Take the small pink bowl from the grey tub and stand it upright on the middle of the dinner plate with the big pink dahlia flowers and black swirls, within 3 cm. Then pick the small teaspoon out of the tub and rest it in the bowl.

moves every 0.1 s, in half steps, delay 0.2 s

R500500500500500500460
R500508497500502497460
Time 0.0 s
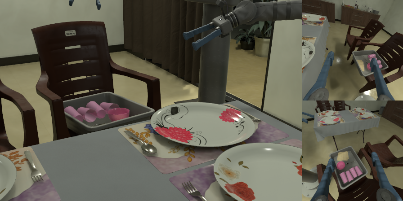C522 R417561718508558419403484479124e475545820 L536580609411543487483494598124e676541609

R504518492500506494460
R507540484503512487500
R511564473503520479460
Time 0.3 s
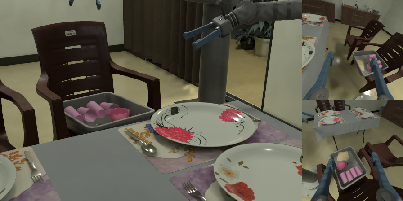C522 R417561718508558419403485479124e475545820 L536580609411543487483494598124e676541609

R513584466505526472460e515534493
R516598463506530466463
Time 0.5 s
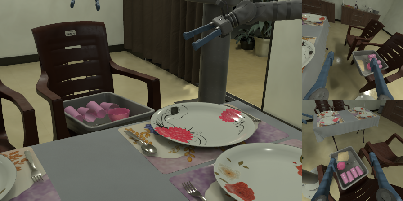C522 R417563717508558419403487482101e476546820 L536580609411543487483494598124e676541609

R519604463507532465500
R521606466506532464500
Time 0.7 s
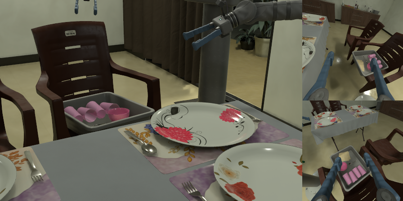C522 R418570714507559419401495488066e477548820 L536580609411543487483494598124e676541609

R525608468509532464500e517538486
R527610470509532464500
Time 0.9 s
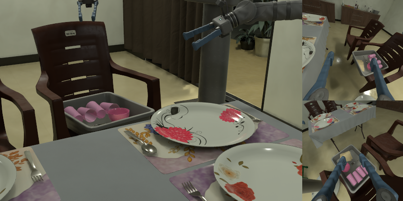C522 R420578711505559420400505497045e478551818 L536580609411543487483494598124e676541609

R530616470509530464500
R532620470509530464500
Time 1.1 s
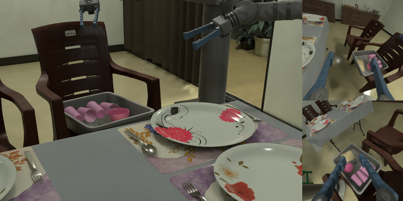C522 R421587708504561421401516507045e479554818 L536580609411543487483494598124e676541609

R534624472510530465500e504522483
R537624469510530465500e474478493
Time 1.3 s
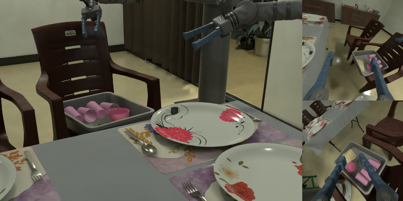C522 R424597706504562422405526516045e480558816 L536580609411543487483494598124e676541609

R537624472511528470500e448442494
R537628479511528473500e434430487
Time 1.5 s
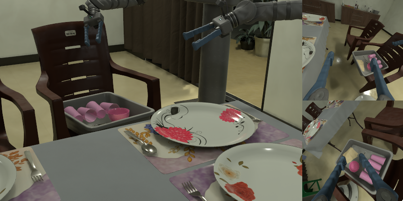C522 R427607703504564423410535524045e481561814 L535580609411543487483494598124e676541609

R538630486511526475500e437446472
R538632489510526478500e447468458
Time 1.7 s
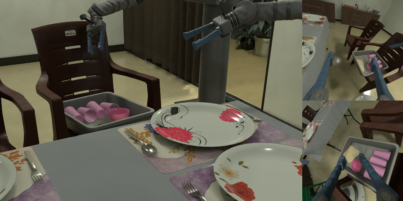C522 R430617700504566425416543532045e478557813 L536580609411543487483495598124e676541609

R538634489510524484500e458492449
R539634488509522492500e469510445
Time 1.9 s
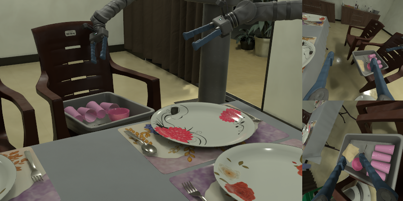C522 R433628698504567426422548540045e472552812 L536580609411543487483495598124e676541609

R544636487507518502500e480526441
R547634487506516510500e479530431
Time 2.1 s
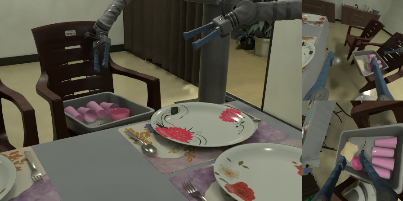C522 R436639697502569428428551547045e469551807 L535580609411543487483495598124e676541609

R545632488503512519500e476528418
R541624489502510524500e490540420
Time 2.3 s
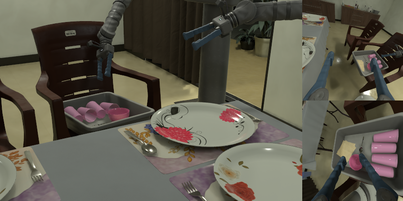C522 R440650696499571429431551552045e467553803 L535580609411543487483494598124e676541609

R533610493502508527500e513556437
R523588499502506524500e528560458
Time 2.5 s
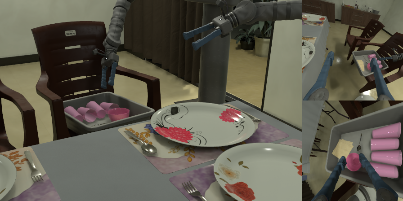C522 R444661695493571430431548555045e465556797 L535580609411543487483495598124e676541609

R516562500501504517500
hold
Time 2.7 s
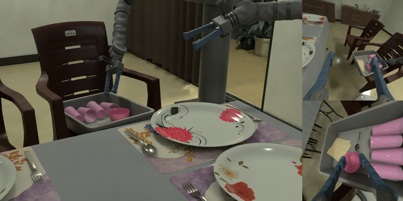C522 R446668694488570430430544556045e466560791 L536580609411543487483494598124e676541609

R503514500
hold
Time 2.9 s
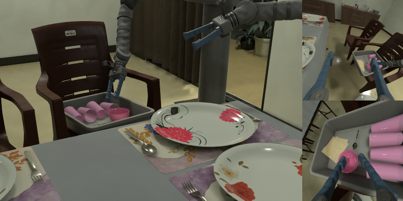C522 R449677694481569430427538557045e468565789 L535580609411543487483494598124e676541609

hold
hold
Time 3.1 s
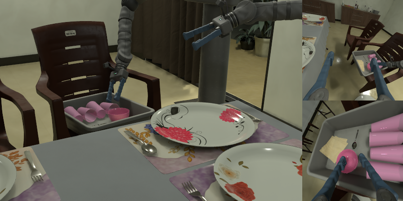C522 R449678693480569430427537558045e469566788 L536580609411543487483494598124e676541609

R497512497503500500500
R496526493507498502500
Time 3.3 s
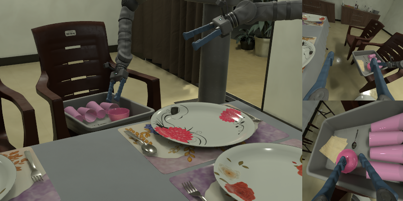C522 R449679693480569431427537558045e469566788 L536580609411543487483494598124e676541609

R493550485511496504500
R490566479515496506500
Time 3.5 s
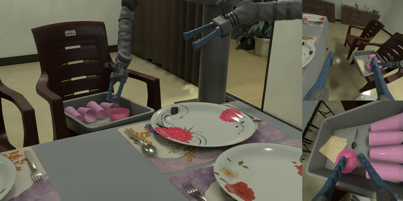C522 R449679693480570431427536558045e469566788 L536580609411543487483494598124e676541609

R489572478515496506500
R489566478512496505500e533548446
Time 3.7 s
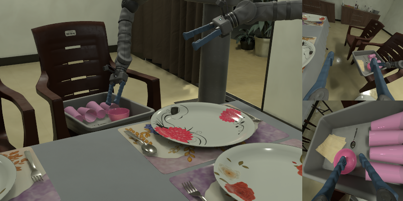C522 R449682692480571432426535558045e470568785 L536580609411543487483494598124e676541609

R493552485e540546467
R495536491504500502500e538538483
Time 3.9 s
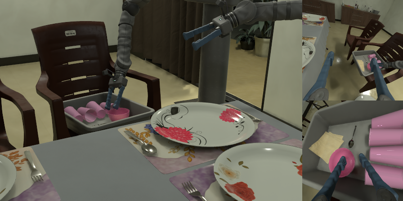C522 R447689690480574436425530558045e471571779 L536580609411543487483494598124e676541609

R496520498e523522494
Re510510497
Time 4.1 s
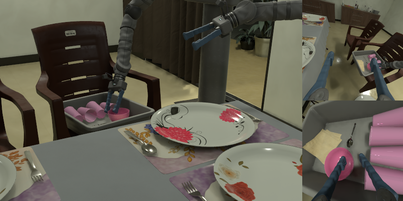C522 R447694689480575437424528558045e474576776 L535580609411543487483494598124e676541609

hold
hold
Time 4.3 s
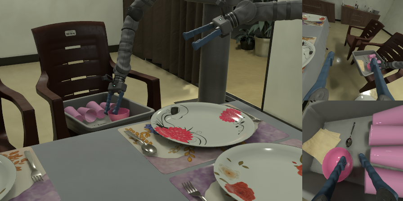C522 R447695688479575438424528559045e477578775 L535580609411543487483494598124e676541609

hold
R500500500500500500460 L500500500500500500460
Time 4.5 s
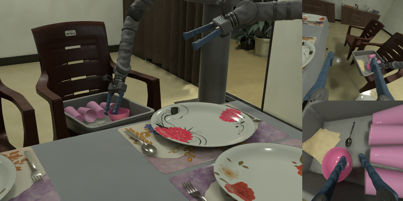C522 R447695688479575438424528559045e477578775 L536580609411543487483494598124e676541609

R500500500500500500460 L500500500500500500460
R500500500500500500460 L500500500500500500460
R500500500500500500460
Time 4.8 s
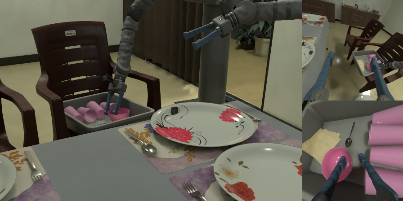C522 R447695688479575438424528559045e477578775 L536580609411543487483494598124e676541609

R500500500500500500478 L500500500500500500460
L500500500500500500461
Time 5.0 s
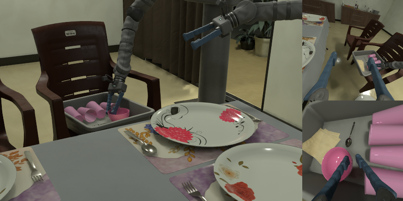C522 R447695688479575438424528559022e477578775 L536580609411543487483494598106e676541609

hold
hold
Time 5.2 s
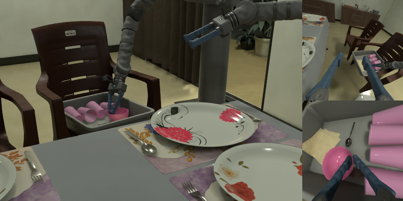C522 R447695688479575438424528559003e477578775 L536580609411543487483494598057e676541609

R499498498
R500488497
R502474496498500501500 L498502501
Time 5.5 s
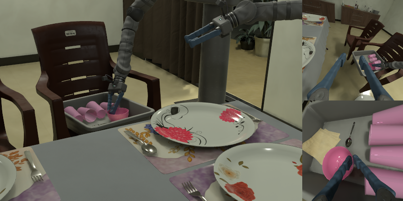C522 R447695688479575438424528559003e477578775 L536580609411543487483494598045e676541609

R508450494494504502500 L491512502501504502500
R515428490487508503500 L481528505503510503500
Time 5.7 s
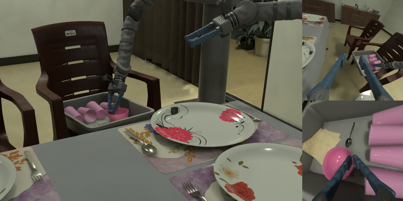C522 R447695688479575438424528559003e476578774 L536580609411543487483494598045e676541609

R526410481481514505500 L464556510504518505500
R537400469475518508500 L448584515504524505500
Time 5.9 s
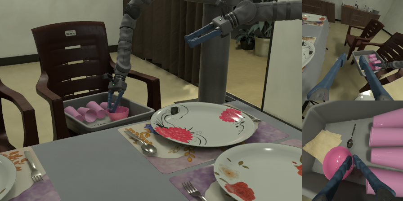C522 R447692688478574437424528559003e472574774 L535581609411543487483494598045e676541609

R552402453475520508500 L436604523504524499500
R566408442481522505500 L429616528504522492500
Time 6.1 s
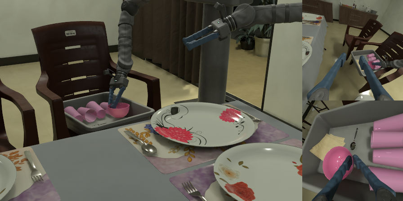C522 R448687687476572435425529560003e469570777 L534583610410542490486494599045e674543608

R577420430490522503500 L429620534500518482500
R585430424497522500500e499512452 L430622535499514474500e395562478
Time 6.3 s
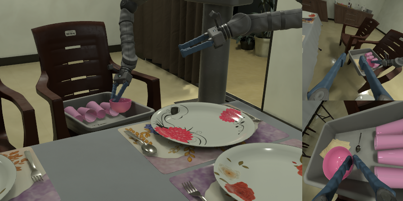C522 R452676683469566431429532562003e468568780 L528593611409541499495492600045e668548606

R592442420504522499500e502518431 L431622539498512470500e393564488
R595448420510520497500e507522415 L431620542500510469500
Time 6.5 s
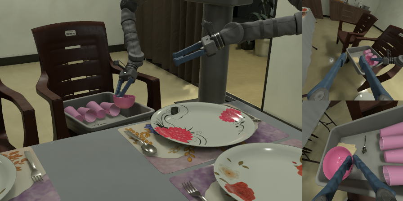C522 R458669678464563431432534565003e468568779 L522603614410544504500491600045e660553604

R595452417513520494500e514526405 L434616545500510472500
R595454417515520493500e521526394 L439608543499510474500
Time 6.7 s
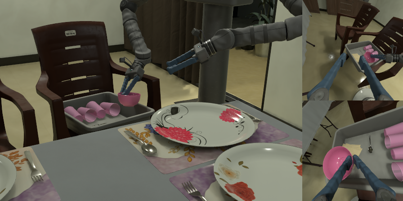C522 R466664671460563433437534570003e468569774 L516613617414551507503492600045e652558602

R592458420515518493500e527524389 L451586536499508480500
R587462427513518494500e531520388 L465562524500504484500
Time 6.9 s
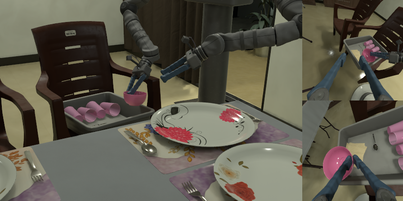C522 R473660665457566438441532574003e469571767 L510623620419558509505491600045e643563602

R570470441512514495500 L482534515499502490500
R551480458510510497500
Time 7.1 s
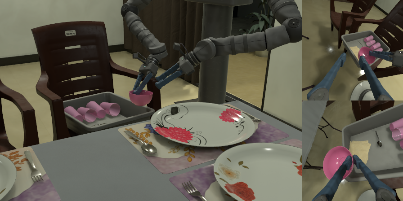C522 R481656658455569443446530579003e471574758 L505631624423563511507491599045e635567603

R526488475
L498500501
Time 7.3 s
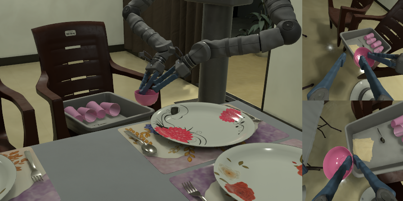C522 R487654653454571447449528581003e473575749 L503634625425565512507491599045e631569604

hold
hold
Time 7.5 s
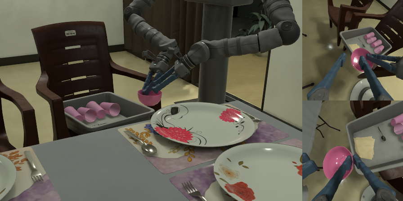C522 R491652650453573450452526584003e475576745 L503635625426566512508491599045e630569604

hold
L494510500
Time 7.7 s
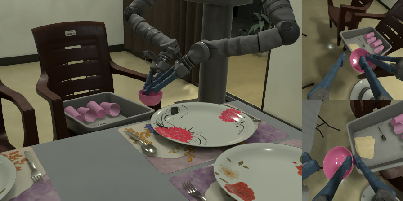C522 R491652649453573451452526584003e475576744 L503635626426566512508491599045e630569604

L488524502502498499500
L477544504503498500500
L469558503504496499500e455516509
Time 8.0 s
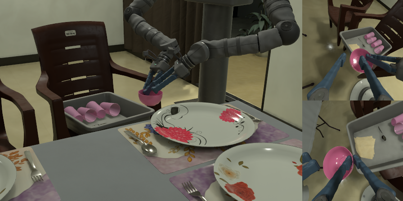C522 R491652649453573451452526584003e475576744 L503636626426566512508491599045e630569604

L464562504e450516508
L469558503503496500500e450510506
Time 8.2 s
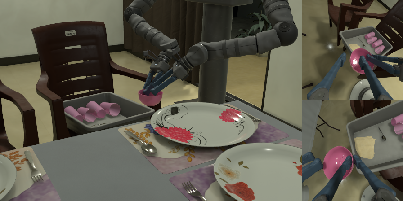C522 R491652649453573451452526584003e475576744 L501639626426566512507490599045e628571605

L477544504
L486530502
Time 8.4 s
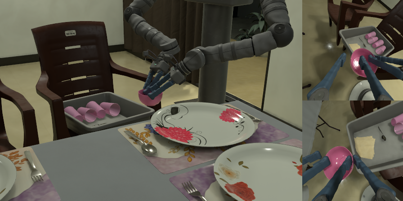C522 R491652649453573451452526584003e475576744 L498644626426566512506489599045e624572605

hold
hold
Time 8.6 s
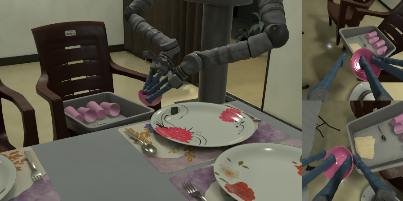C522 R491652649453573451452526584003e475576744 L496648627426566512505488599045e620573606

hold
hold
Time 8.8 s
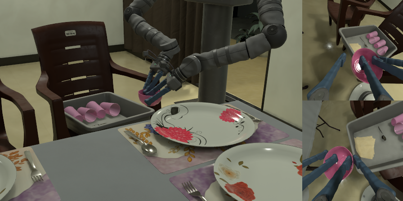C522 R491652649453573451452526584003e475576744 L495650626426566512505488599045e619573606

L500500500500500500460
L500500500500500500460
L500500500500500500460
hold
L500500500500500500460
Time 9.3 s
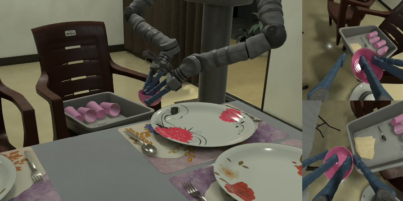C522 R491652649453573451452526584003e475576744 L495650627426566512505488599045e619573606

L500500500500500500481
hold
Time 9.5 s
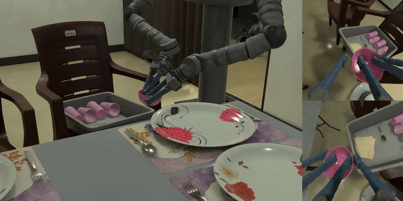C522 R491652649453573451452526584003e475576744 L495650627426566512505488599019e619573606

hold
hold
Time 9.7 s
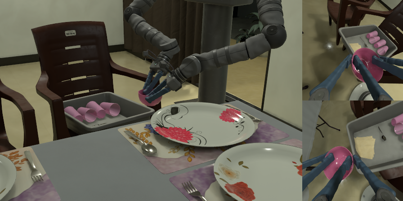C522 R491652649453573451452526584003e475576744 L495650627426566512505488599003e619573606

hold
R503500500500502500540
R503500500500502500540
R502500499500500500540
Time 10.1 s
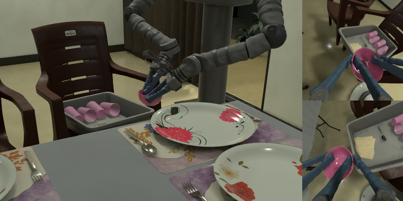C522 R491652649453573451452526584003e475576744 L495650627426566512505488599003e619573606

R500500500500500500540
R500500500500500500540
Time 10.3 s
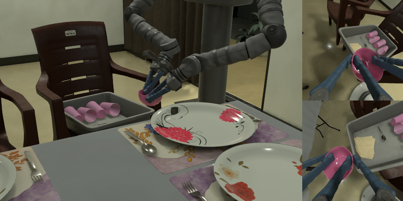C522 R491652649453573451453526584005e475576744 L495650627426566512506488599003e619573606

R498500501500500500515
hold
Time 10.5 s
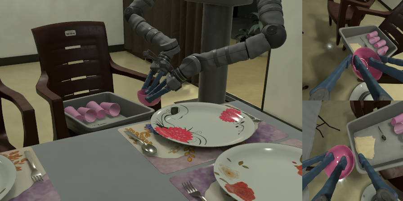C522 R492652649453573451452526584053e475576744 L495650626426566512505488599003e619573606

hold
R501494502
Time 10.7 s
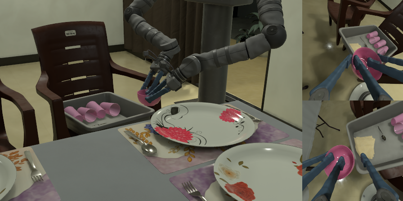C522 R491652649453573451452526584055e475576744 L495650626426566511505488599003e619574606

R507484505
R512464514
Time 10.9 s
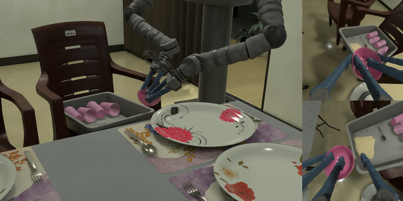C522 R491652649453573451452526584055e475576744 L495650626426566512505488599003e619574606

R518440521e477480506
R511432532e469472513 L502494493502498499500
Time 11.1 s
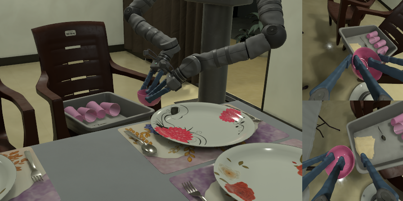C522 R492651649453573451452526584055e475575744 L495650627426566512505488599002e619574606

R494438539500500503500e464468522 L506484482502496499500
R461470543501500504500e465472540 L512466461502492499500
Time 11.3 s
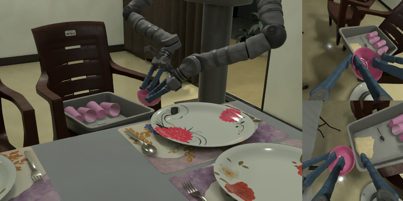C522 R493645651453573451452526584055e474574745 L495650627426566512505488599002e619574606

R428506542502498506500e468476555 L522444439502486499500
R404540539502498506500e475482563 L530426417503480500500
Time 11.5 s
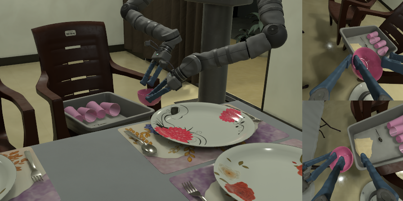C522 R493640655453573451452526584055e471572746 L496649625426566511504488599002e619573606

R392562536502498506500e482488562 L535414402503478500500
R389576536504498505500e491494552 L539412394504476502500
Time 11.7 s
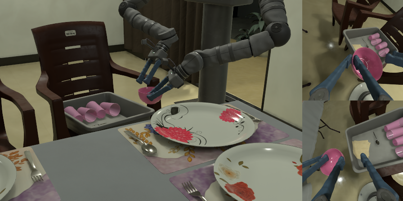C522 R487641658452573451451524584055e468570750 L497644620426566508499487599002e622571604

R389584533505498506500e497500539 L539412391503476500500
R392590530505500506500e503506526 L542414389503476500500
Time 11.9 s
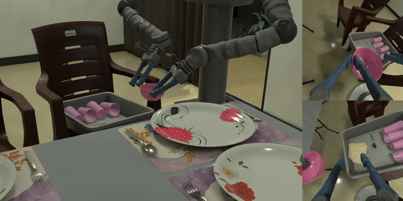C522 R478646661451572451450523584055e466568756 L500637611425566504493486599002e626567602

R398596528506500508500e512514511 L544416387503476500500
R398598525506502508500e517520499 L546422383504476499500
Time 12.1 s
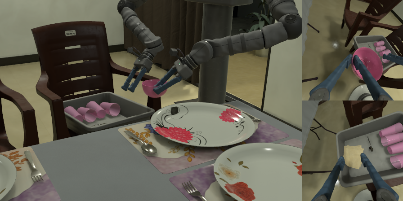C522 R468654664450572452449521584055e466568760 L504630602425566499486486598002e631563599

R403602524508504509500e524526485 L546426383504476499500
R407602520508504509500e529530473 L546430380504476499500
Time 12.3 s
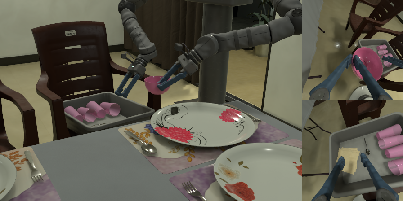C522 R460662666448572453449518584055e466569761 L507622593425566494479485597002e635558596

R413600518508504509500e534534463 L547432379503476500500
R428588516508502506500 L549438375503474500500
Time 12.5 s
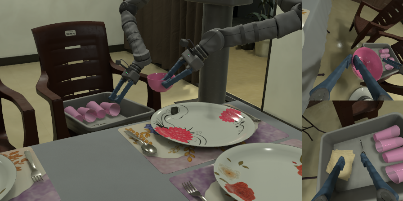C522 R452670668446571456450515585055e468571760 L511616583426567490472483595002e639552594

R445568512505502503500 L552444373503472500500
R467544507504502502500 L554452371502470499500
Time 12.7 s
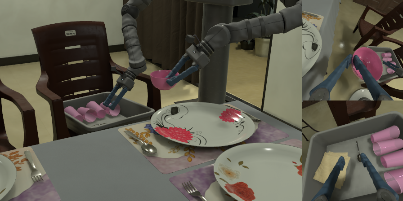C522 R444679669444571458450512586055e471574757 L515611573427567486466483592002e642547592

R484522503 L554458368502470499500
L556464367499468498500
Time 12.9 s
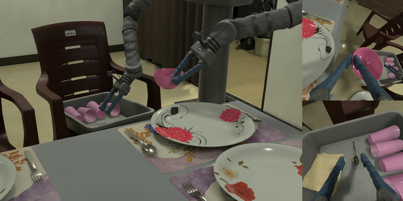C522 R440684670443571459451510586055e474576754 L520606563428567480459482589002e645542591

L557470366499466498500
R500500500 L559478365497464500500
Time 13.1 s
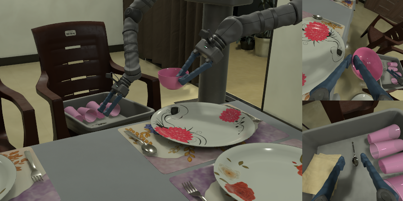C522 R438686671443571460451509587055e475577753 L524603552430567475451481585002e647539590

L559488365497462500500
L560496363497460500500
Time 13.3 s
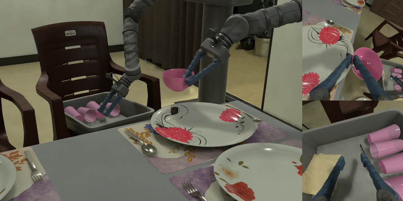C522 R438686671443571460451509587055e475577753 L528601543433567470445482582002e648537590

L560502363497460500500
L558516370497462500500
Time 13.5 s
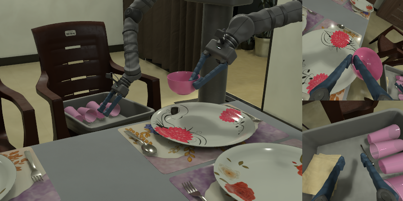C522 R438686671442571460451509587055e475577753 L534600529437567461435482574002e648536590

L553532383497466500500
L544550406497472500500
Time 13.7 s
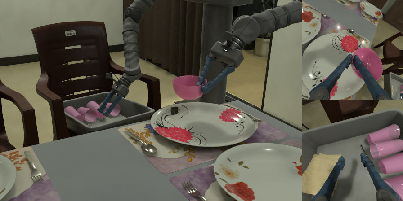C522 R438686671442571460451509587055e475577753 L539600518442567454427483566002e647536589

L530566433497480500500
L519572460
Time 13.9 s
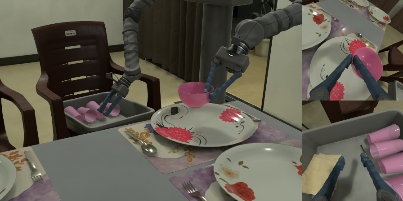C522 R438686671442571460451509587055e475577753 L543602508447567448421483559002e645538589

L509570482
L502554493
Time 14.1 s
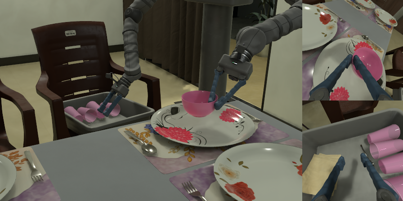C522 R438686671442571460451509587055e475577753 L546608503450567445418483554002e642540589

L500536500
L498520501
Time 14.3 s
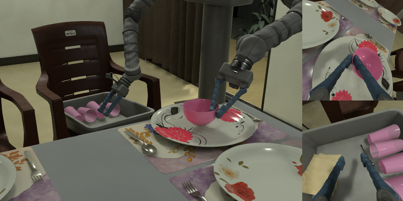C522 R438686671442571460451509587055e475577753 L546613501450566444417483554002e639543589

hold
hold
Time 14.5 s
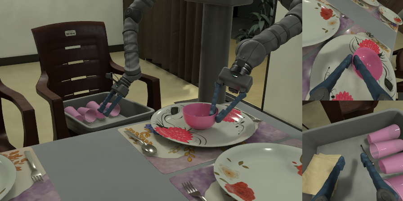C522 R438686671442571460451509587055e475577753 L546616501450566444417483554002e638545590

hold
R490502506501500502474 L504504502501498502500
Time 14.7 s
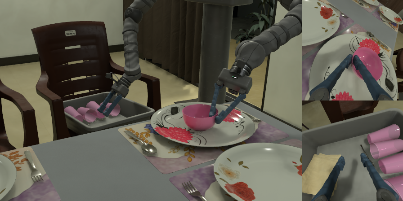C522 R438686671442571460451509587055e475577753 L546617501450566444417483554002e637545590

R478504514503500503500 L505506503504496502500
R458508528505498506500 L508508504505494503500
R446512535506498508500 L507508502
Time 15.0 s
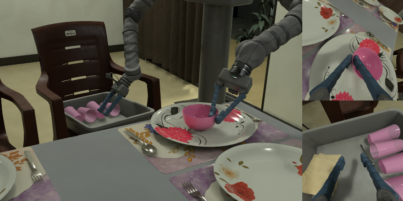C522 R438686671442571460451509587055e475577753 L546617501450566444417483553002e637545590

R447512537506498508500e497496503 L505508503
R456510529 L504508502502498499500
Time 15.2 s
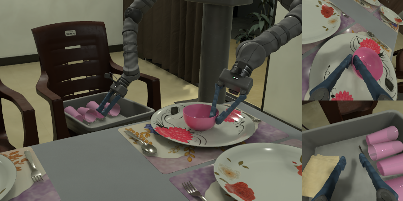C522 R435686673441571461451508587035e475577753 L547617502450566444417482552002e638546590

R473504518503500503500
hold
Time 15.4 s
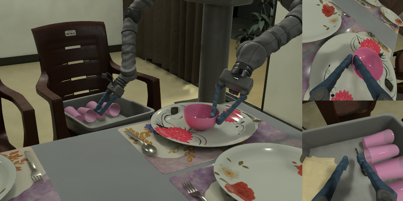C522 R432687675440570461450505587029e475578754 L547618502450566444416480551002e638546590

hold
hold
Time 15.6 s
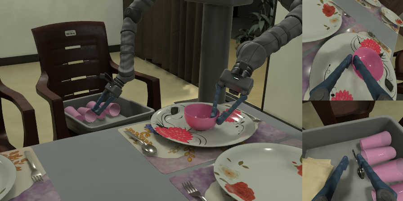C522 R428688678440570462450503586029e475577754 L547618502451566444416480550003e638546590

hold
L501506502502502499534
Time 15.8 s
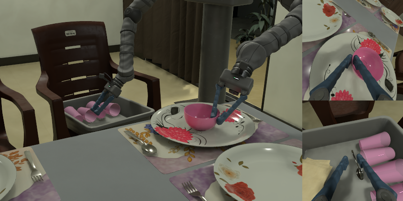C522 R427688678439570462450503587029e475577754 L547618502451566444416480550003e638546590

hold
hold
hold
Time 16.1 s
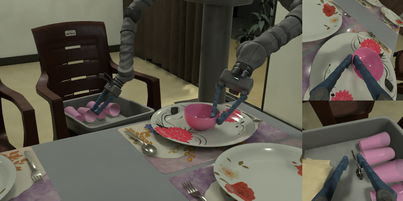C522 R427688678439570462450503587029e475577754 L547618502451566444416480550003e638546590

hold
hold
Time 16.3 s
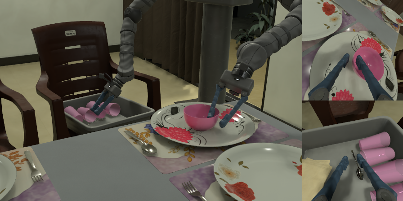C522 R427688678439570462450503587029e475577754 L548619502451567445416480550037e638546590

R500502500 L500498500
R500508500 L503492503
R497516500 L508482509
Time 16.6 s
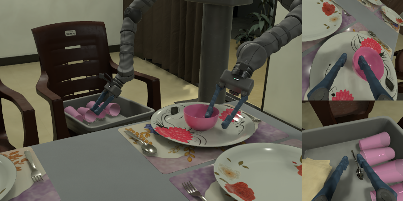C522 R427688678439570462450503587029e475577754 L548619502451567445416480551040e638546590

R493530498 L513462518497502503500
R492542496 L515446527494506505500
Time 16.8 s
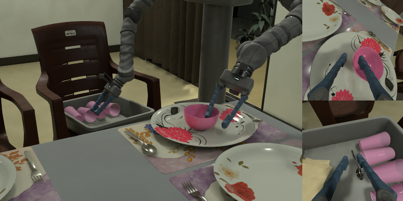C522 R427689678439570462450503587029e475577754 L548618502451567445416480551040e638546590

R492548499 L513434534491514511500
R494548500 L507432536487520516500
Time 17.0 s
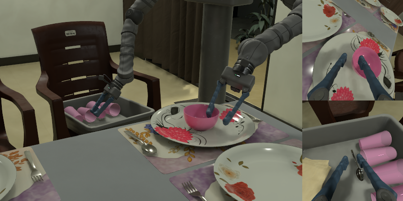C522 R426691678439570462450503587029e477578752 L549615504450566444416480551040e641544590

R494540500 L500436537483524520500
R497532500 L494440534480526522500
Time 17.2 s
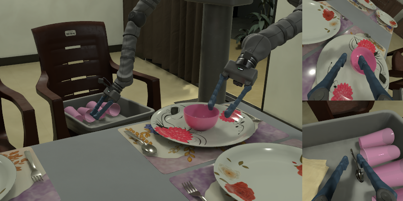C522 R426695677439570462450503586029e481581749 L550609506446563444419479555040e646542591

R497522500 L493446532480528522500
R498514501 L492450531481526521500
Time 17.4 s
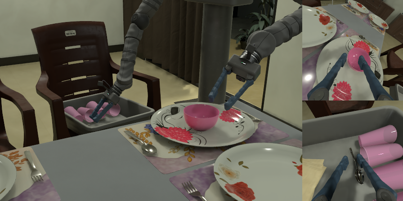C522 R425699677439570462450503586029e485583745 L550604509439557445424478561040e651539592

L494460524484522519500
L494472518488516513500
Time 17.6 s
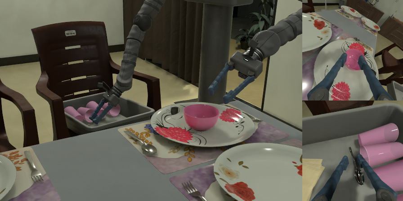C522 R425700677439570462450503587029e488585742 L549599512431550447431477568040e655537593

L495484509494510508500
L498494504
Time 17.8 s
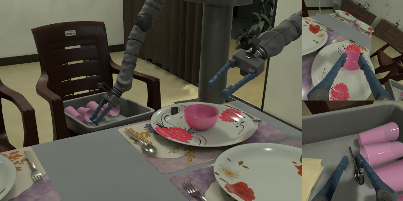C522 R425701678439570462450503587029e489585740 L549597513427545448435477572040e658535594

hold
hold
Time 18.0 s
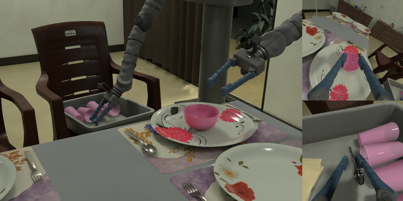C522 R425701678439570462450503587029e489585740 L548595515424542450438477575040e658534594

hold
R500500500501500502471
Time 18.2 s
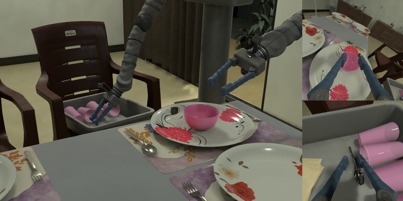C522 R425701678439570462450503587030e489585740 L548595515423541451439477576040e658534594

hold
hold
hold
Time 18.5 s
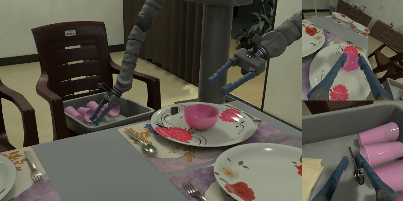C522 R425701678439570463450503587030e489585740 L548595515423541451439477576040e658533594

hold
hold
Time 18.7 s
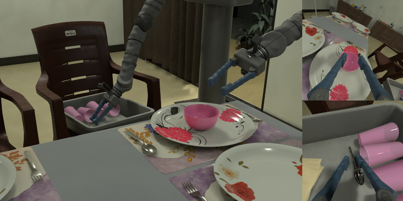C522 R425701678439570463450502587011e490585740 L548595515423541451439477576040e658533594

hold
R500492497
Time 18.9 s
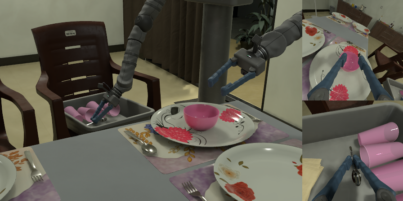C522 R425701678439570463450502587004e490585740 L548595515423541451439477576040e658533594

R503480495500498500500
R505456491498496501500e442472552
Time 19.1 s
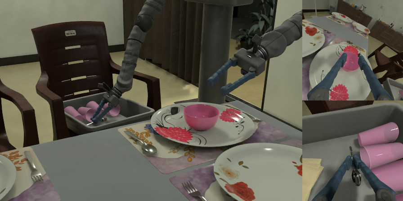C522 R425701678439570463450502587004e490585740 L548595515423541451439477576040e658533594

R511434488498492504500e426462567
R521416485498486507500e421452574
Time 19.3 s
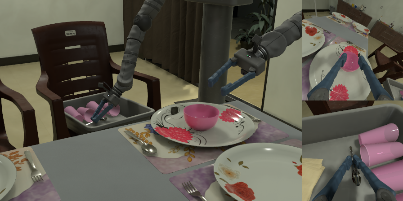C522 R425700677439570463450502586004e488585742 L548595515423541451439477576040e658533594

R531406484497480513500e430452575
R536400483497474515500e440454571
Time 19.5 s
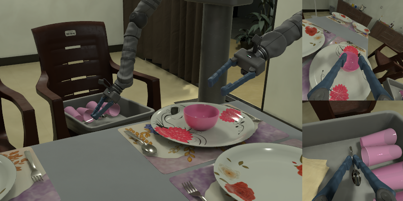C522 R426694676439569461448502585004e482582747 L548595515423541451439477576040e658533594

R538404483496470517500e452458564
R531420484497474515500e465466548
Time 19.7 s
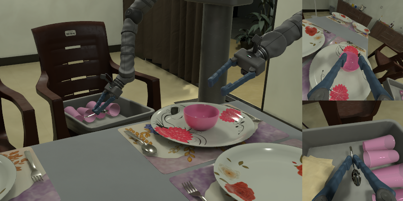C522 R429686675439567457443500582004e476578753 L548595515423541451439477576040e658533594

R525442487496480511500e477476532
R514466491
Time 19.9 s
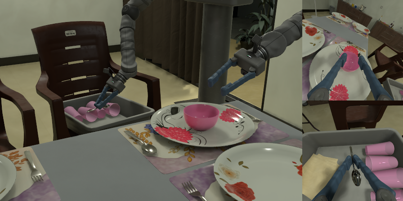C522 R432678673440563452436498577004e471574759 L548595515423541451439477576040e658533594

R506484495498494504500
hold
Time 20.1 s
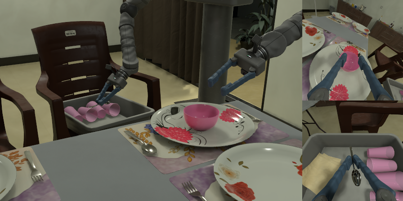C522 R434673672440561448432497573004e469572762 L548595515423541451439477576040e658533594

hold
hold
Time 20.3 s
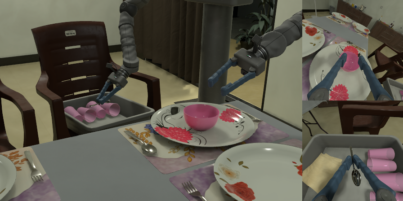C522 R434672672441561447431497573004e468571763 L548595515423541451439477576040e658533594

hold
hold
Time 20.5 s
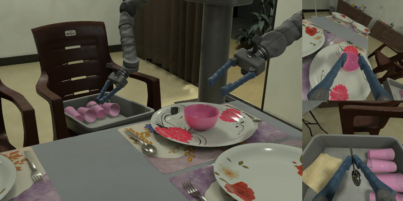C522 R434672672441560447431496572004e468571763 L548595515423541451439477576040e658533594

R508494491500496500500
R517486480499488498500 L500500503
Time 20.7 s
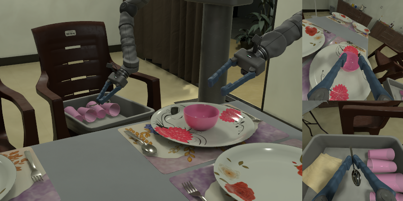C522 R434672672441560447431496572004e468571763 L548595515423541451439477576040e658533594

R533472459497476500500 L502504514497504500500
R547462444496466498500 L502508530492510496500
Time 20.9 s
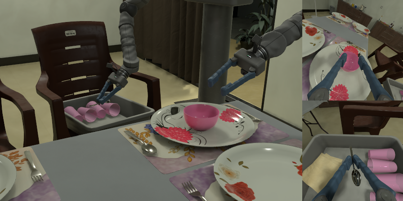C522 R435672671441560446430496572004e468571763 L548595515423541451439477576040e658533594

R561452430496456498500e476472499 L504514557486520493500
R569446424496452498500e473468496 L504520580481528490500
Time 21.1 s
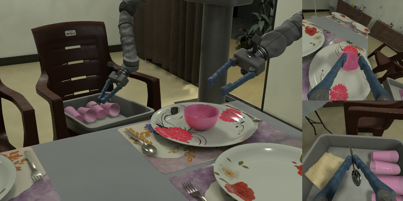C522 R438669668445560442426497567004e468570763 L548595516423541451440478577040e659534594

R571442422493450498500e474466491 L503524600477536491500
R573442423493450498500 L501524607475540489500
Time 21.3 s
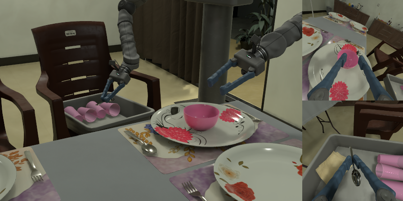C522 R443665662453559435418498557004e466568764 L549596520421541454444482581040e660534595

R573440423493448498500 L496522608474542491500
R575440424494448500500 L492520606475544492500
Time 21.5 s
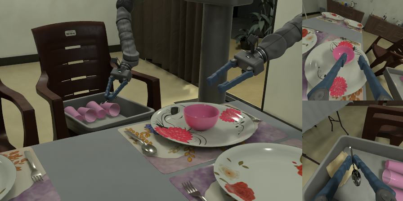C522 R447662657460559429412499548004e464566763 L549598526419540458449488585040e663534596

R576438426494448500500 L490520603478544492500
R576438426494450500500 L486518598479546494500
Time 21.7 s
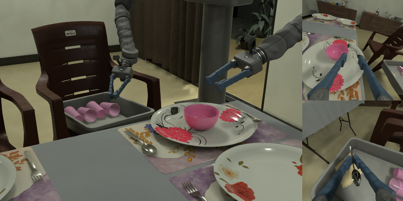C522 R455656649474557422405500532004e462563762 L549600537415540466462498593040e665533597

R577438427495450497500 L480516595479546494500
R577436427495450497500 L478514592481548495500
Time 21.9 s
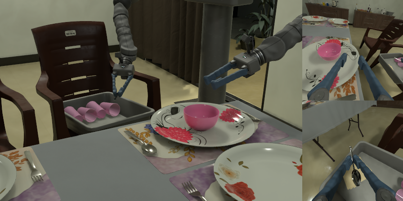C522 R461651643486556418401500517004e460561760 L548601546412540474474505596040e666531598

R579436429494450500500 L474512587482548494500
R579434429494450500500 L471510584483548496500
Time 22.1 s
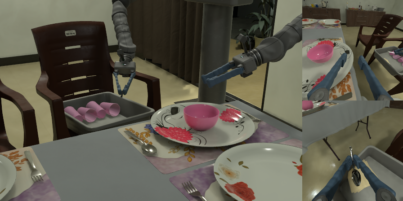C522 R468646637498555416400501503004e459559757 L546603554410540484487511599040e666530597

R580434430494450500500 L470508580483548496500
R581432432494450500500 L468508577485550497500
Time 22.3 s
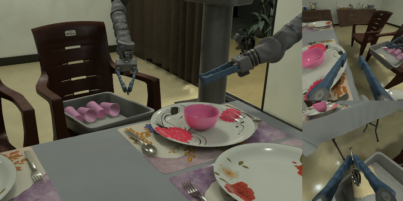C522 R474640631510553416401501489004e458557753 L544604561409541494501517599040e665530596

R582432433494450500500 L465506574485550497500e459504479
R584430432492450499500 L461504572487550497500
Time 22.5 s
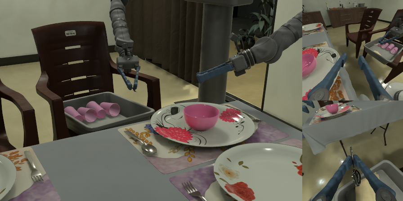C522 R481635625522552418403501475004e458555749 L541604567409541504514521597040e663530595

R585430434492450499500e524508433 L460502570487550497500
R585430434492450499500e528506424 L459500566489550499500
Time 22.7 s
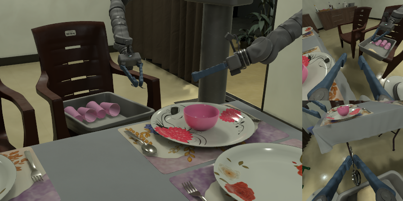C522 R488629619534551421408500461004e458554744 L538605574411542515528525593040e660531594

R583430438493452501500e534506419 L458500562489548499500
R579432442494454500500e537504417 L458498556490546498500
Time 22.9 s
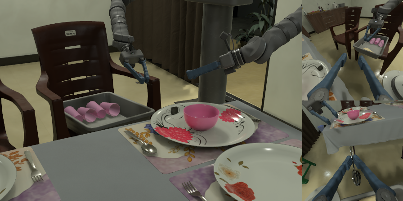C522 R493625615542549424413500451004e460554739 L536605578413543523538528588040e656531592

R565444453496464501500e535500429 L465498545493536498500
R547460466497474500500e529502447 L475498532494528500500
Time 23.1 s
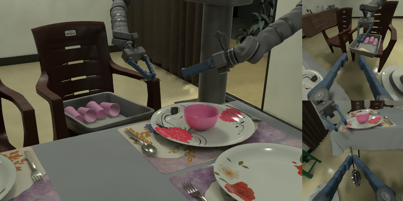C522 R502617608555547431422498437004e462555732 L531605584418545536552531579040e651532590

R526478481497486500500 L487500519
hold
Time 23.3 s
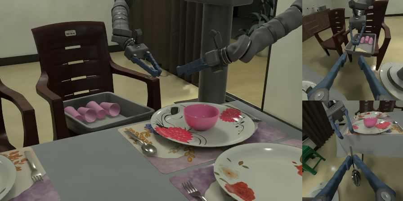C522 R506614605561546436428498430004e465555726 L529605588422546543559532574040e646533588

hold
hold
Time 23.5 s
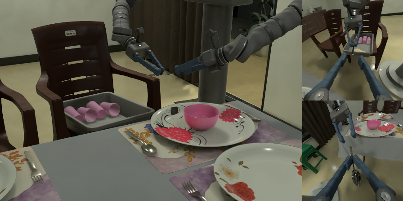C522 R509611603565546439433497426004e467555722 L527605590425546547564533570040e644534587

hold
L493504504502500499500
L485508510504500499500
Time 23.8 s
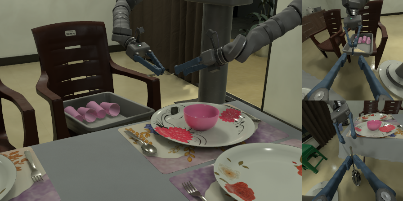C522 R509611603565546439433497426004e467556722 L527605590425546547564533569040e643534587

L471516519506500498500
L461522525509500498500
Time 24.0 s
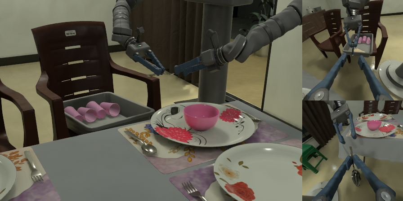C522 R509611603565546439433497426004e467556722 L527605590425546547564533569040e643534587

L458524528
L459524526504498499500
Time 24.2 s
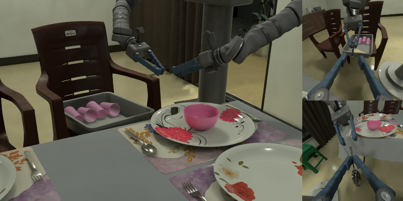C522 R509611603565546439433497426004e467556722 L524606592425546548564531570040e641535587

L469518519503498500500
L479514515
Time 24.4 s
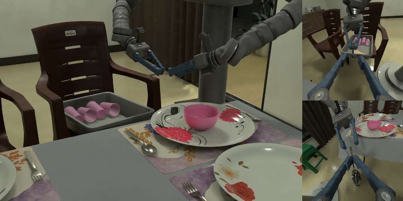C522 R509611603565546439433497426004e467556722 L521608594426545549565529570040e638537587

hold
hold
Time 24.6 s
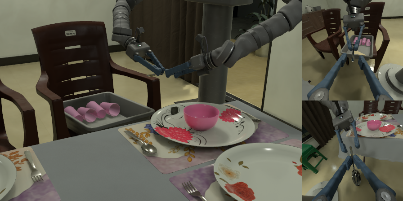C522 R509611603565546439433497426004e467556722 L518610596425545549564529571040e636539587

hold
hold
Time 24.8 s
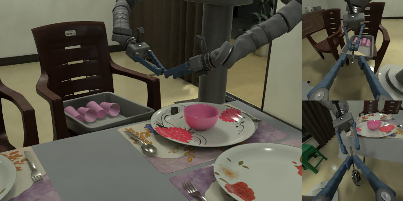C522 R509611603565546439433497426004e467556722 L517611596425544549564528571040e635540587

L499500498500500500460
hold
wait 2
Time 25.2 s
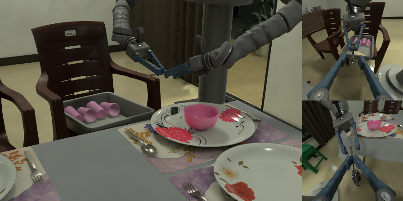C522 R509611603565546439433497426004e467556722 L517611596425544549564528571040e635540587

hold
hold
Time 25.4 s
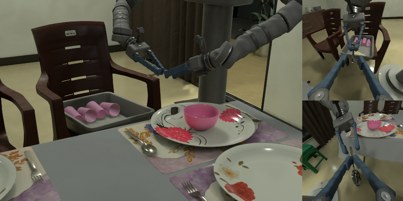C522 R509611603565546439433497426004e467556722 L517611596425544549564528571024e634540587

hold
hold
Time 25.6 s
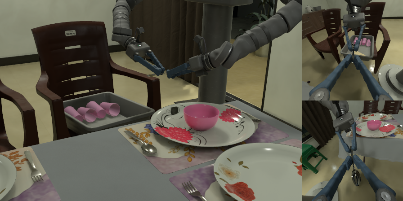C522 R509611603565546439433497426004e467556722 L517611596425544549564529571008e634540587

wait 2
R500500500501500502540
R500500500501500502540
R500500500500500500540
R500500500500500500540
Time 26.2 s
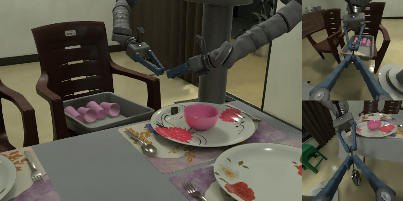C522 R509611603565546439433497426004e467556722 L517611596425544549564529571008e634540587

R500500500500500500540
R500500500500500500536
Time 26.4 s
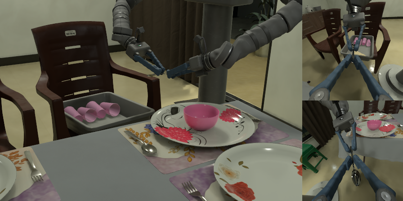C522 R509611603565546439433497426005e467555722 L517611596425544549564529571008e634540587

hold
hold
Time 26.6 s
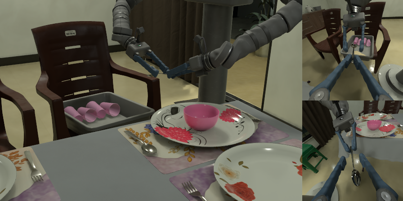C522 R509611603565546439433497426052e467555722 L517611596425544549564529571008e634540587

R495496504 L505496496
R491492511 L514490488
R475482523 L531480471502496499500
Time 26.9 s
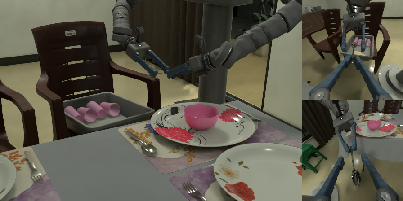C522 R509611603565546439433497426060e467555722 L517611596425544549564529571008e634540587

R461472538500504500500 L548470449503492495500
R443462553503512500500 L561462423506484492500
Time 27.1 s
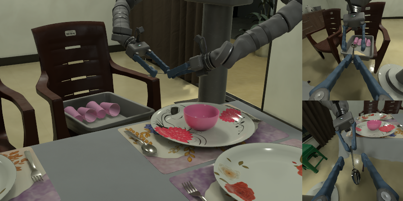C522 R509610603565546439433497426060e467555722 L518610596425544549564528571008e635540587

R429456565506520500500 L564460402509476489500e550454500
R421452571506528500500 L564460386512468487500
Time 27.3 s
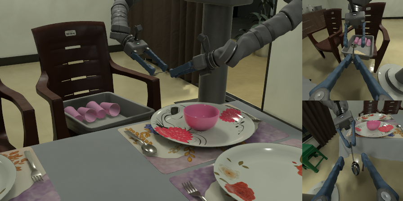C522 R506608606564546439432497426060e464554725 L521608592425545548563528573008e638538587

R418448574506534500500 L560462376514462486500
R427454569506532500500 L559462372514460483500
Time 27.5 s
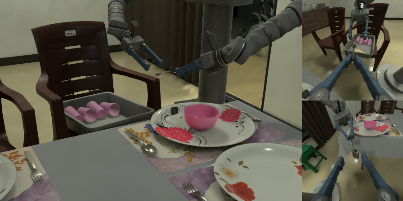C522 R502606609562547437430497429060e460551733 L525606587424546546561525576008e642534587

R443462556506526500500 L558464367514458483500
R463476537504518499500 L558466367516458481500
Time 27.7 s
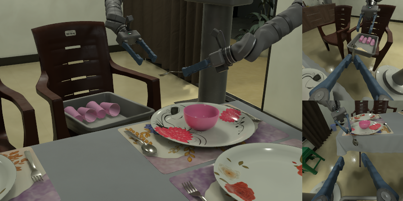C522 R494601617554548432422498437060e454546742 L532601575421548539552519583008e646531587

L558470367516456481500
L560476369515456480500
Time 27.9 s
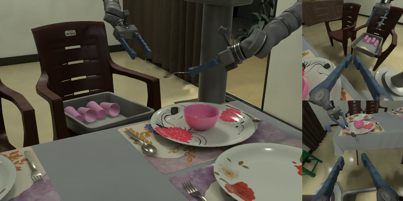C522 R488597622548550428417499444060e451540749 L536598564419550531543513590008e649528588

L559482372513456481500
L559488375512456480500e499476496
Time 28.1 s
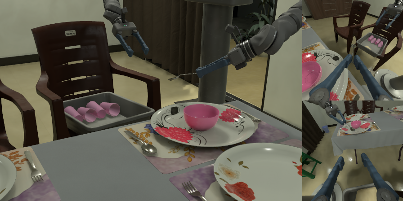C522 R486596624545550426415500447060e449538752 L540596556419552526535508594008e650525588

L562496378512454480500e495478494
L560504385512456480500
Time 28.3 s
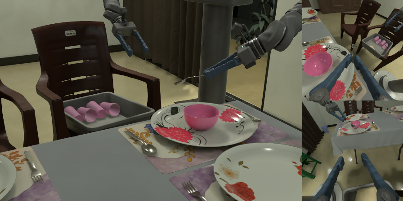C522 R486596624545550426415500448060e449538752 L546594542419557516520501598008e651524588

L558514391509458479500
L549518409507464481500
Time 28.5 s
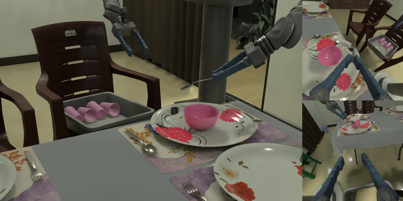C522 R486596624545550426415500448060e449538752 L551593532421561508507496600008e650522587

L537518432506470485500
L525514458504480489500
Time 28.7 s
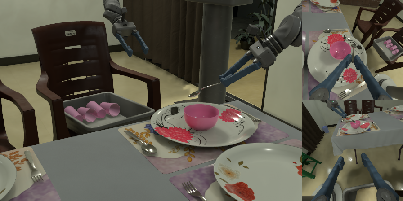C522 R486596624545550426415500448060e449538752 L556594523424565501495493600008e649521587

hold
hold
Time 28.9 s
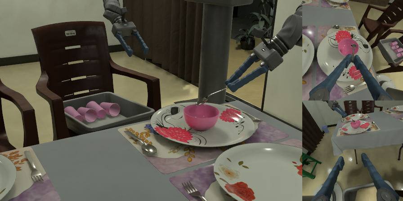C522 R486596624545550426415500448060e449538752 L560596516428569495485491598008e647521586

hold
hold
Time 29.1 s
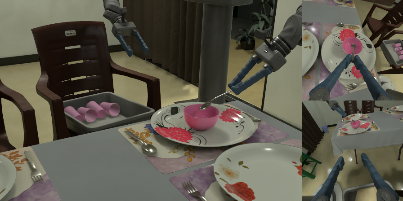C522 R486596624545550426415500448060e449538752 L561597514430571493481491598008e647521586

L496510498497500500500
L490522498
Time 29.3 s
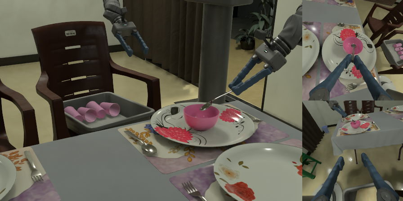C522 R486596624545550426415500448060e449538752 L561597513430571492480491598008e647521586

L482542497494498500500
L477556498494498500500
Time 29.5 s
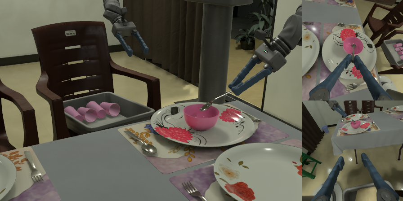C522 R486596624545550426415500448060e449538752 L561597513430571492480491598008e647521586

L476558497494496500500
L479552497496498498500
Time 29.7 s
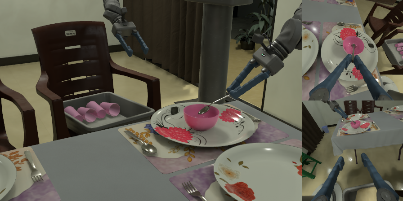C522 R486596624545550426415500448060e449538752 L560600513430571491480492598008e645522585

L483538499
L490522498
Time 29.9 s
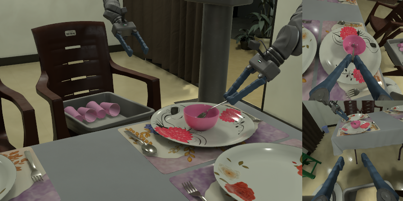C522 R486596624545550426415500448060e449538752 L558606513430571489479494598008e643525585

hold
L499504498
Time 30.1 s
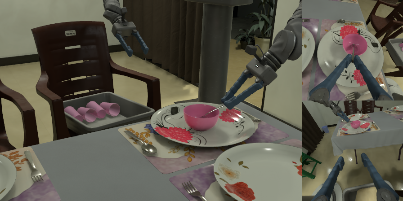C522 R486596624545550426415500448060e449538752 L556609513431571489479495598008e641527585

hold
hold
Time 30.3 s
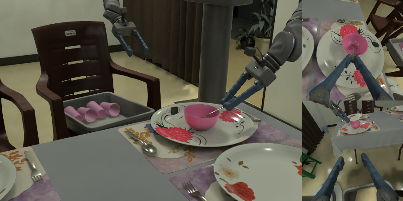C522 R486596624545550426415500448060e449538752 L556610513431571489479495598008e640528585

hold
L500500500500500500537
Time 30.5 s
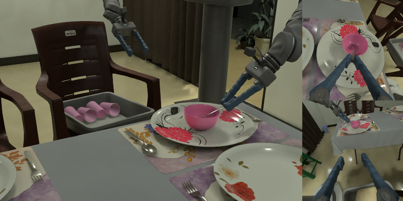C522 R486596624545550426415500448060e449538752 L556610513431571489479495598008e640528585

hold
hold
hold
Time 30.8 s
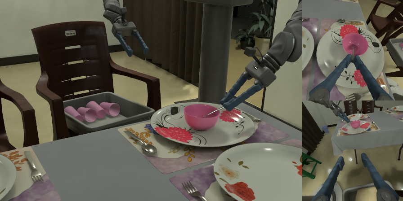C522 R486596624545550426415500448060e449538752 L556610513431571489479495598008e640528585

hold
hold
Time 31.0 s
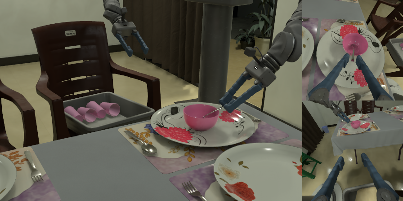C522 R486596624545550426415500448060e449538752 L556610513431571489479495598036e640528585

L501498502
L510490502
L521478503
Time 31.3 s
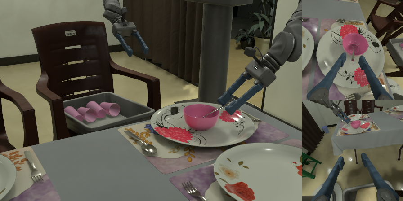C522 R486596624545550426415500448060e449538752 L556610513431571489479495598045e640528585

L539452506
L552428509
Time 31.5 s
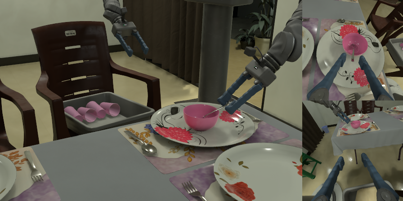C522 R486596624545550426415500448060e449538752 L556610513431571489479495598045e640528585

L562404511
L563394513
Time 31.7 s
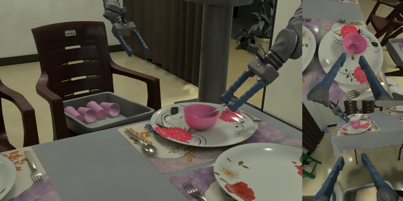C522 R486596624545550426415500448060e449538752 L558608513431571488479495598045e643526585

L553406510
L540428508
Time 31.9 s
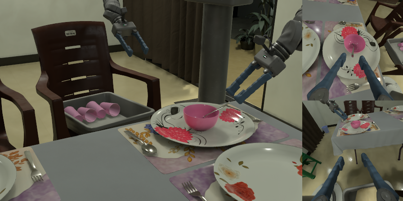C522 R486596624545550426415500448060e449538752 L564599514431571488478495598045e650521587

L522458505
hold
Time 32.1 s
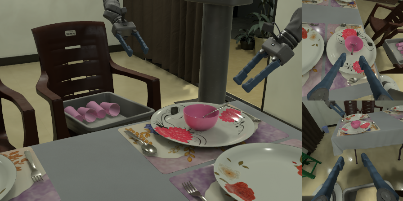C522 R486596624545550426415500448060e449538752 L568593515431571488478495598045e656517589

hold
L500498500
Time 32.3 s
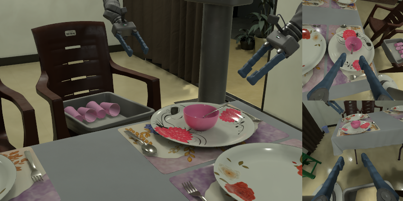C522 R486596624545550426415500448060e449538752 L571587515431571488478495598045e659515590

hold
hold
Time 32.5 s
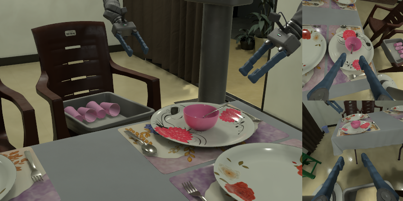C522 R486596624545550426415500448060e449538752 L571585515431571488479495598045e659515591

hold
hold
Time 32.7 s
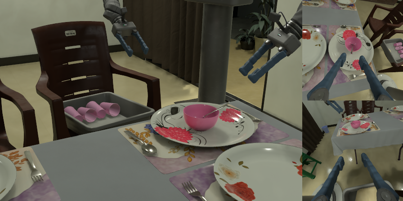C522 R486596624545550426415500448060e449538752 L572585515431571489479495598045e659515591

hold
hold
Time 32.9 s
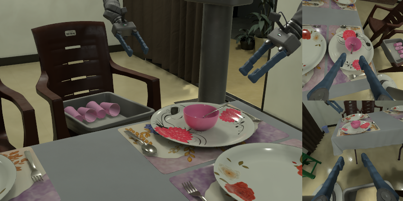C522 R486596624545550426415500448060e449538752 L572585515431571489479495598045e659515591

hold
hold
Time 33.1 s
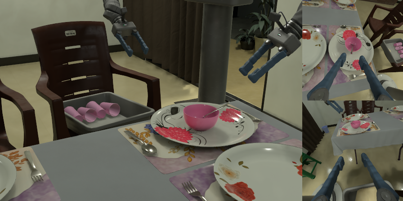C522 R486596624545550426415500448060e449538752 L572585515431571489479495598045e659515591

done
